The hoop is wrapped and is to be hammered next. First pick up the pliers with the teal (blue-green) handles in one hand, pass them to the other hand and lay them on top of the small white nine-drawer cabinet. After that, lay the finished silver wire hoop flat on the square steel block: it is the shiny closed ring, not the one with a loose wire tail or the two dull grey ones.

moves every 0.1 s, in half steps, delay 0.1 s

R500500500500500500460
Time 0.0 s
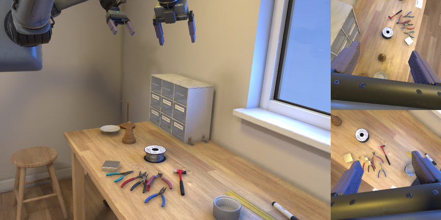C516 R512516497524587543596485476094e440472418 L451516632547569444425498434094e345490670

R502508499500500500460
R504518499502502499460
R507536496504504501460
R512558492506504500460
R512574491506506500464
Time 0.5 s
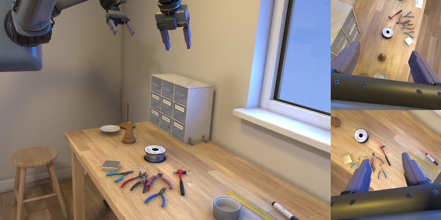C516 R514522496525586545595486474054e441476416 L451516632547569444425498434094e345490670

R509580489506506500500
R506580492506506498500e506586478
R501572498506506498500e489542482
R498564499506506500500e474492486
R494564493506506500500e468474488
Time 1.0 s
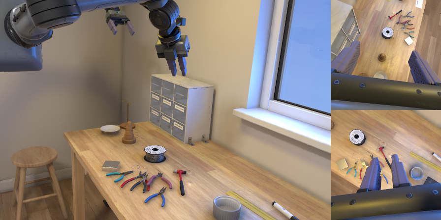C516 R516543495528583549594487468024e443495411 L451516632547569444425498434094e345490670

R488578495506506500500
R482590496508508500500
R477596498510508499500
R470594498510508499500
R463592500508508500500
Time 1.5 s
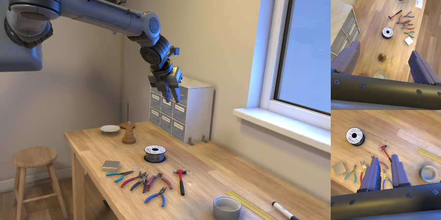C516 R511567494531579553591491461024e436491408 L451516632547569444425498434094e345490670

R457592501508508500500
R453588502508506498500
R449586503508506498500
R443584505508506500500
R441580506506506500500
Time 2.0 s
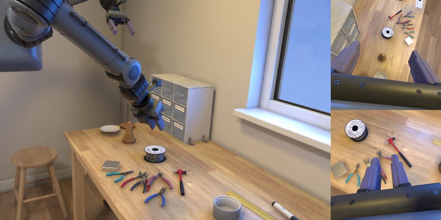C516 R498592494535574557589493454024e436493408 L451516632547569444425498434094e345490670

R440578508506506500500
R436578509508506500500
R434576510508506500500
R432572510506506500500
R430570511506506500500
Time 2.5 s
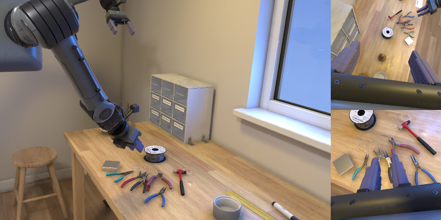C516 R481614497538570560586497449024e442504409 L451516632547569444425498434094e345490670

R430570511506506498500
R434568510506506498500
R442566508504504501500
R458560507502502501500
R474552505502502499500
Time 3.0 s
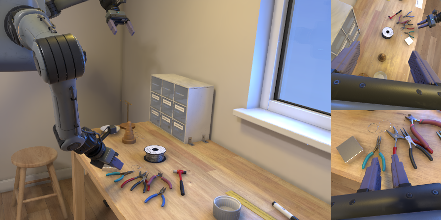C516 R463633499541568561583500445024e445524411 L451516632547569444425498434094e345490670

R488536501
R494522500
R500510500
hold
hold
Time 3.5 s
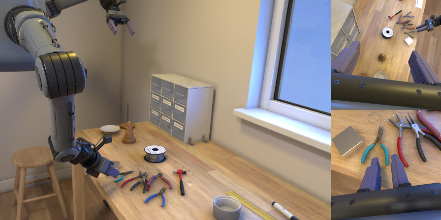C516 R460640500542567561583500444024e444533414 L451516632547569444425498434094e345490670

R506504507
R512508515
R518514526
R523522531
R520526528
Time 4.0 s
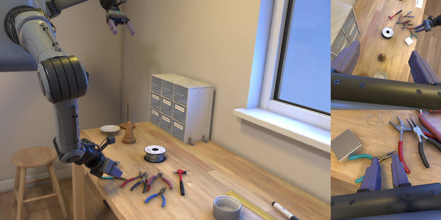C516 R463643504542567561583500444024e445536415 L451516632547569444425498434094e345490670

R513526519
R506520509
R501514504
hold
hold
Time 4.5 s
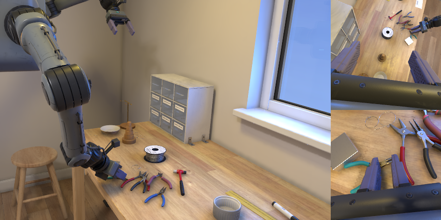C516 R466646508542566562583501444024e446542418 L451516632547569444425498434094e345490670

hold
R499508498496502499500
R499498498496504499503
R499482498498510499500
R499468498498516499500
R498472499500524500500
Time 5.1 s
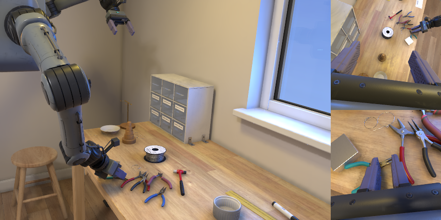C516 R466645508544567560581500441026e446541418 L451516632547569444425498434094e345490670

R494482500500532500500e496522509
R484492502500534500500
R482500503499536498500
R480504501499536498500
R480504501500536500500
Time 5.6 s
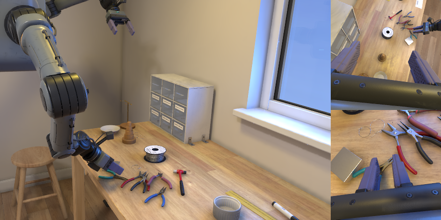C516 R463640508559567545560500420027e443548420 L451516632547569444425498434094e345490670

R482504501500536500500
R480504501499536498500
R478504502499536498500e437578536
R476504504500536500500e411576532
R478504502500536500500e372572526
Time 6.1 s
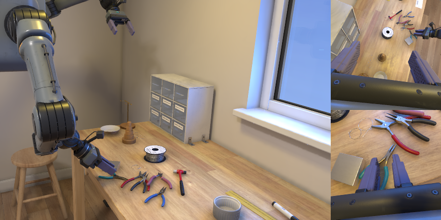C516 R458641508571567523530500405027e432568428 L451516632547569444425498434094e345490670

R481504499499534498500e351560524
R484504494498526499500e378540525
R492500494498516499500e423522521
R499498498e464510512
R500500500
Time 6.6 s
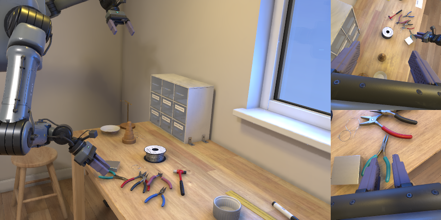C516 R453642508574567503504500400027e401581435 L451516632547569444425498434094e345490670

hold
hold
R502506499500502500500e492502502
R506512500e486502502
R506520500e480502503
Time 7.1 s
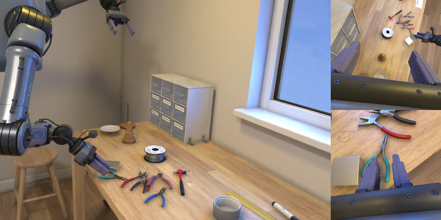C516 R453643508574567502503500400027e399582436 L451516632547569444425498434094e345490670

R506524500e476502504
R504520501e478500504
R502514501e484500502
R502508499e492500500
hold
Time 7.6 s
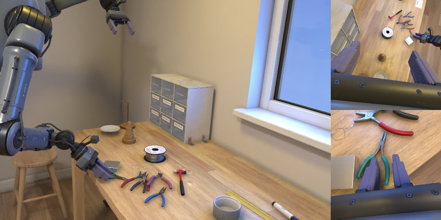C516 R454648508574567502503500400027e394582437 L451516632547569444425498434094e345490670

hold
R499500498500500500473
hold
hold
hold
hold
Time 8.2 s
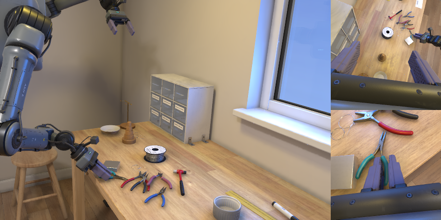C516 R454648508574567502503500400010e394582436 L451516632547569444425498434094e345490670

hold
R501496502 L501502498500500500460
R501486502500496500500e494494491 L503504495500502500460
R502472501500488500500e487484476 L505510488500506500460
R504456501500482500500e498474463 L507516481500508500500
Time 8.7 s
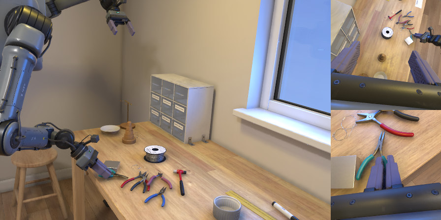C516 R454646508574567504505500400009e393581436 L452516631546569444424498435094e346490670

R513444511500478500500e526472460 L512520474498510499460
R526438528500472500500e558472463 L513522472498512499460
R544440546501468498500e575476471 L515524471499512498470
R556446560501466498500 L515524471499512498500
R560448567502466499500 L515524471498512501500
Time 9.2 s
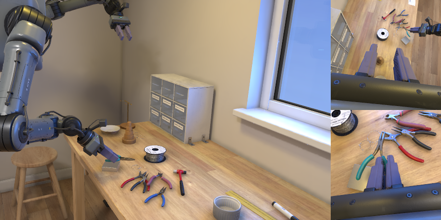C516 R462631516571567522530500405009e403575426 L455523624541568439418498443032e351492670

R559448571502464499500 L515524471498514501500
R558448569502464499500 L514524469499514498500
R551448567502464499500 L514526469499512498500
R545446565502464499500 L513526472499512498500
R542448561502462501500 L513524472498514499500
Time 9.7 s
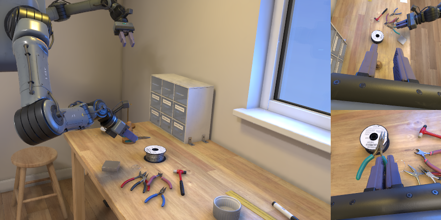C516 R477616535561565545560500420009e427565423 L459530615533567433411498454032e359494668

R539450558502462501500 L513524472498512499500
R533450553500464500500 L514524469499512498500
R526448551500464500500 L512524470500514500500
R524448549502464501500 L513524472498512501500
R519448547502464501500 L515526471498512499500
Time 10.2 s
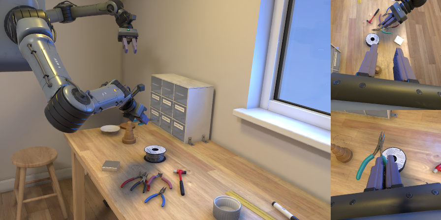C516 R486602550542565564584499446009e445557427 L463536607524566429406498466032e367495666

R512448544500464500500 L513526472499512498500
R508446544500462500500 L513524472499512498500
R505446540502464499500 L513524472500514500500
R499448535502464499500 L514524469498514501500
R494448533500464500500 L514524469498512499500
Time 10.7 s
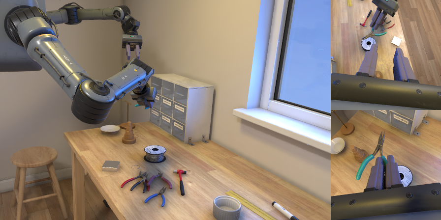C516 R489587562517564575598499478009e457554437 L467543599516565425402499478032e377497662

R490448532500464500500 L513526472499512498500
R485448529502464499500 L514524474499512498500
R482448524502464499500 L513524472499512498500
R477448521500464500500 L512524470499512498500
R474450519500466500500 L513524472498512501500
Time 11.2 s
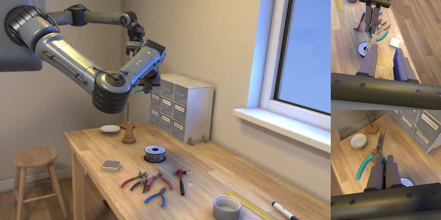C516 R485572570491563577599499513009e467550449 L471550591507564423400500490032e386498656

R473456516502470499500 L512522476498512501500
R478466510502476499500e521476523 L509516481499508498500
R485478506500484500500e516474512 L505510488500504500500
R493486504500492500500e510482506 L503506495500502500500
L501502498
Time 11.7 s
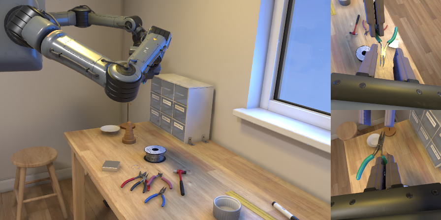C516 R479563573474563573594498535009e474544457 L473555586501563422400500498032e393499650

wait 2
R500500500
L501502498
L500510492
L500518484
L499526480
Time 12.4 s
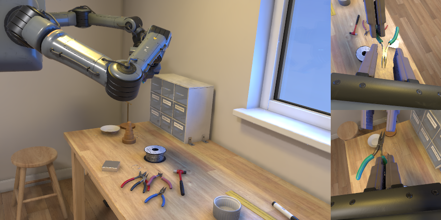C516 R479563573473563573593498536009e474543457 L473556585501563422400500498032e394500650

L499526482
L499520490
L499512496
hold
hold
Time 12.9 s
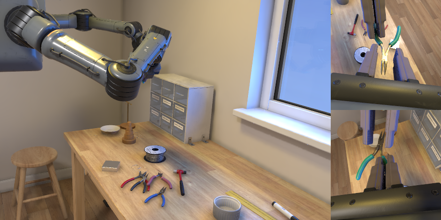C516 R479563573473563573593498536009e474543457 L473562581501563422400500498032e395504649

L500500500500500500468
hold
hold
hold
hold
hold
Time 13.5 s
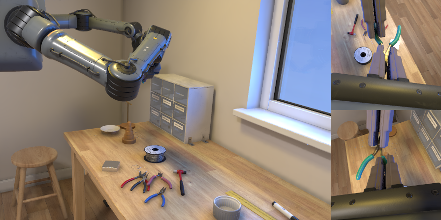C516 R479563573473563573593498536009e474543457 L473562581501563422400500498010e395504650

hold
L498498499
hold
hold
R502500499500498500515
hold
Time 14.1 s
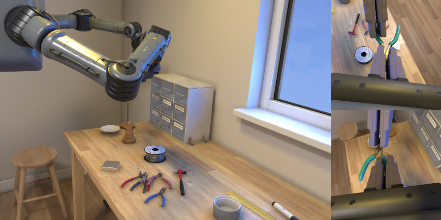C516 R479563573474563573594498535009e474543457 L473562581503563422400500497009e395504650

hold
L498500499500504500500
hold
hold
R499498496
R500492492e501488487
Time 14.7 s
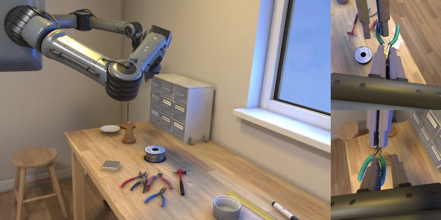C516 R479563573473563573593498536024e474543457 L473562581501563422400500499009e395504649

R502490485500502500496e501482479
R504488478500504500500
R506496478500510500500 L501500502
R512512484500520500500 L504500505500498500500
R516528491500526500500 L509500516500492500500
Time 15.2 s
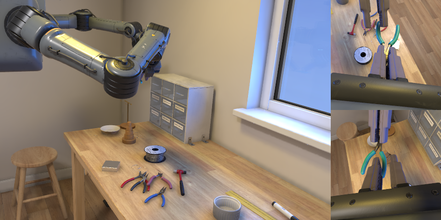C516 R480560569476563574595498532020e473540451 L473562581501563422400500499009e395504649

R522542498500532500500 L517498531498484501500
R521550501500536500500 L527500545498478501500
R516552500500536500500 L538502556498470499500
R516550498500536500500 L542502563498466499500
R514550496500538500500 L543502567499464498500
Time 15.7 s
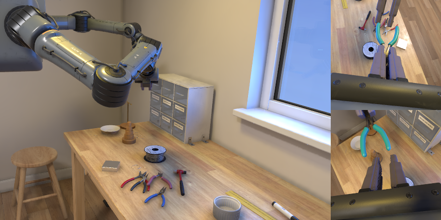C516 R485572568499563578600498502020e467545444 L479562590515562423402500481009e391506653

R511550493500536500500 L543502567499464498500
R508550492500536500500 L544502569499464498500
R506550490500536500500 L543502567499464498500
R501550487500536500500 L542502569498464499500
R500550485500536500500 L542504569498464499500
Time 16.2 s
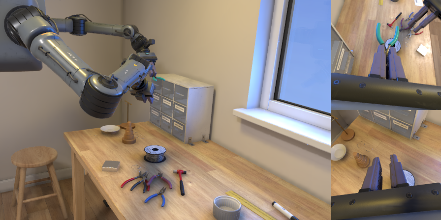C516 R488586566526563573595499467020e461552440 L491563609541562433414501449009e385511658

R498550484500536500500 L542502569499462498500
R495550483500536500500 L542502569499462498500
R490550480500536500500 L542502569499464498500
R488548478502536499500 L542502569500466500500
R487548476500534500500 L539502566500466500500
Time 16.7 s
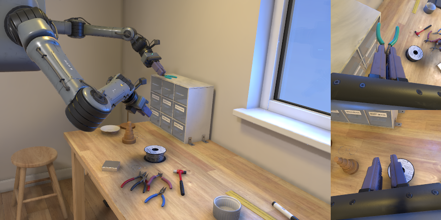C516 R487600561549564560578500437020e452561439 L503564629563560450437501422009e383515659

R487546476500532500500 L536500563499468498500
R485542477500532500500 L533502559499470498500
R485540477500530500500 L530502556499472498500
R485538475499528498500 L529506552499476498500
R482538474499528498500e496538563 L527512547499480498500
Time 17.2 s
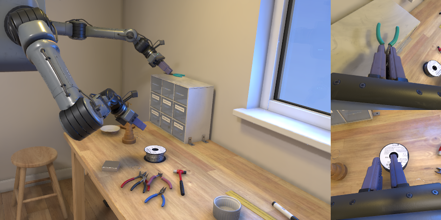C516 R482613554564564542554501416020e447569443 L513564647575559470463500407009e385517657

R480542472499530498500e468556567 L524518543500484500500
R475548469499532498500e436568561 L519524538500490500500
R473554468499530498500e406568542 L514528529500494500500
R476562465498524499500e402552514 L510528520
R480564466498516499500e418532495 L506520509
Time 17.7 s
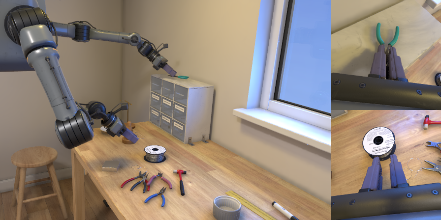C516 R475626546573565523529501404020e435583457 L519570658578559480475500403009e391519653

R488560472e435518482 L505512503
R490552480499502498500e461506479
R492536486 L498506501
R498520492
R499510496 L498504501
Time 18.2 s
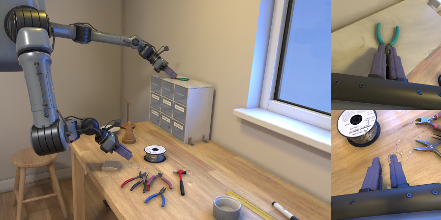C516 R471641539575564517522500402020e420588454 L520573659579558480475500403009e393521651

hold
hold
L498504501501500502521
hold
hold
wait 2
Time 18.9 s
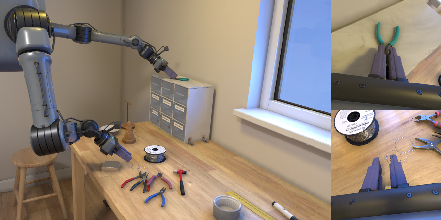C516 R471642538575564517522500402020e420588453 L520573659579558480475500403010e393521651

hold
hold
L499494496
L499482498500500500540
L490464503500500500540
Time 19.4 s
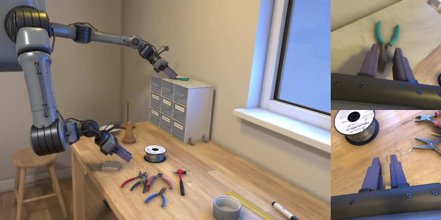C516 R471642538575564517522500402020e420588453 L519572659578559480475500403037e393520651

L474450503500500500540
L451444503500500500536
L428448503
L418450504
L416452504
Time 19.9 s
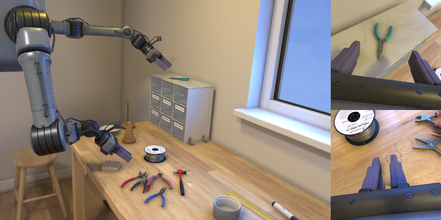C516 R471642539575564517522500403020e421587453 L507558660579559481476500403094e380515661

L433462504
L455476502
L479488499
L494494500
hold
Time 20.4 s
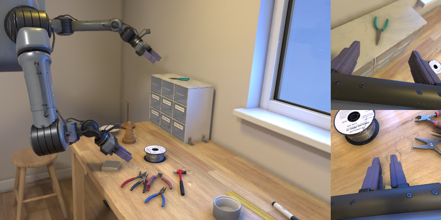C516 R471642538575564517522500402020e421587453 L494551660578559480476500403094e364512668

hold
R506502500500502500500
R513506503
R524510506500504500500
R531514506500506500500
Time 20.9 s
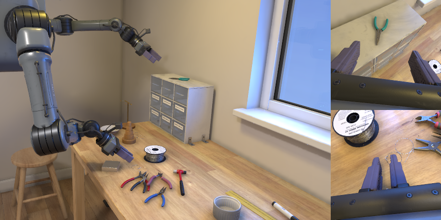C516 R473643539575564516521500402020e421588454 L493551660578559480475500403094e364512669

R529518509
R522518506500502500500
R513514501
R504508501
hold
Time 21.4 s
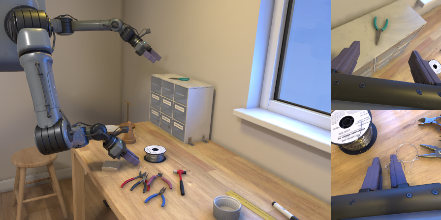C516 R479647540575564514518500402020e422588457 L494551660578559480475500403094e364512669

hold
R498506501
R498510499
hold
hold
R499504498500500500481
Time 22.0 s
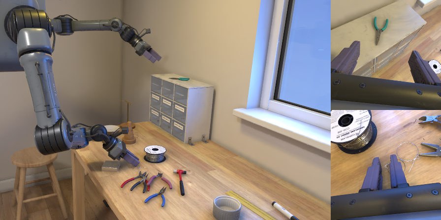C516 R479648540576564514518500402019e422588457 L494551660578559480475500403094e364512669

hold
hold
hold
R498504501
hold
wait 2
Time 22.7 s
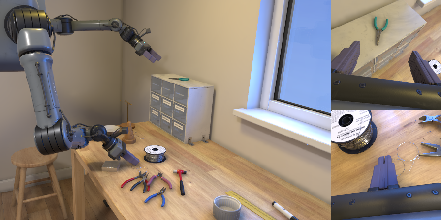C516 R479648541576564514518500402001e422588457 L494551660578559480475500403094e364512669

R498496499
R497484497
R493468498501498502500
R489458497500494500500
R481462497500486500500
R472470497500478500500
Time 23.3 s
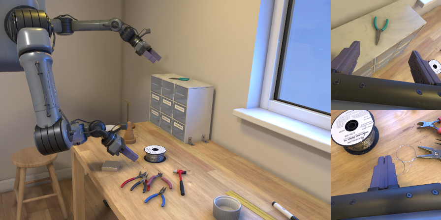C516 R477642540575564516520500402001e423587454 L494551660578559480475500403094e364512669

R467480494500472500500
R464488495500468500500
R461494494500466500500
R459496495500464500500
R459500495500464500500
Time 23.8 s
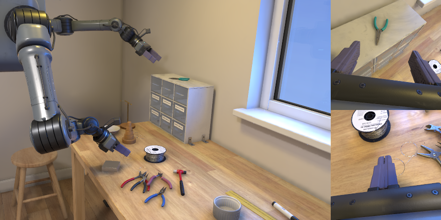C516 R468637539568564535546500411001e427579439 L493551660578559480475500403094e364512669

R459504495502466499500
R459510495502468499500
R459514493500472500500
R461520492501480502500
R467522492501488502500
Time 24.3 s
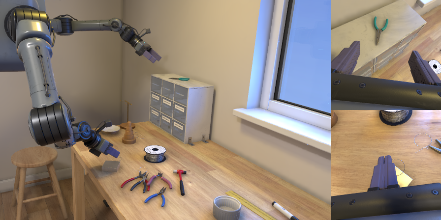C516 R456638537554564554571499429001e432568428 L494551660578559480475500403094e364512669

R478520494
R486518495
R496512499
R500506500
R502504499
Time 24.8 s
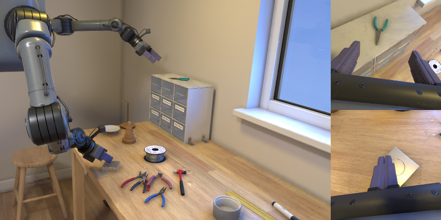C516 R451643535551564557575500433001e430568427 L493551660578559480475500403094e364512669

hold
hold
R500500500500500500500
hold
hold
hold
R500500500500500500513
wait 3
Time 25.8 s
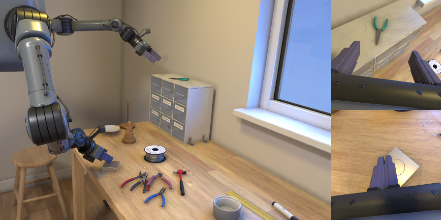C516 R451643535551564558575500433009e430568427 L493551660578559480475500403094e364512669

hold
hold
R500498500
R500492500
R504480501500500500540
R513464501498500501540
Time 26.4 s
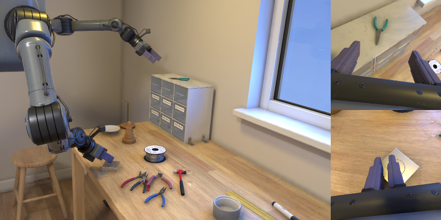C516 R451642535551564558575500433014e430567427 L493551660578559480475500403094e364512669

R528448505500500500540
R544438509500500500540
R555436510500500500540
R559438511500500500540
R553446511500500500540
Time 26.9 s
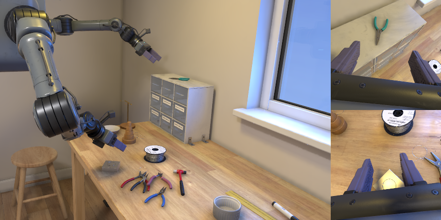C516 R462626537551564557574500433060e437560424 L494551660578559480475500403094e364512669

R539460508500500500527
R522476504
R509490502
hold
hold
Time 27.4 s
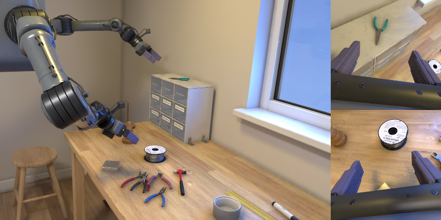C516 R469619539551564557574500433094e443553423 L493551660578559480475500403094e364512669

hold
hold
hold
hold
hold
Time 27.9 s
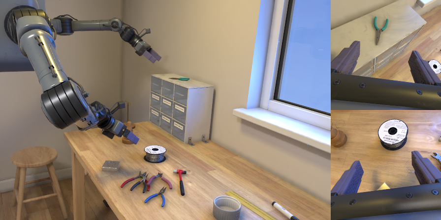C516 R469619539551564557574500433094e443553423 L493551660578559480475500403094e364512669

hold
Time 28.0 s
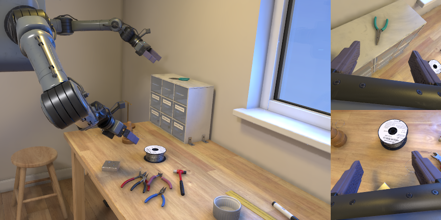C516 R469619539551564557574500433094e443553423 L494551660578559480475500403094e364512669

hold
hold
hold
hold
hold
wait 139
done
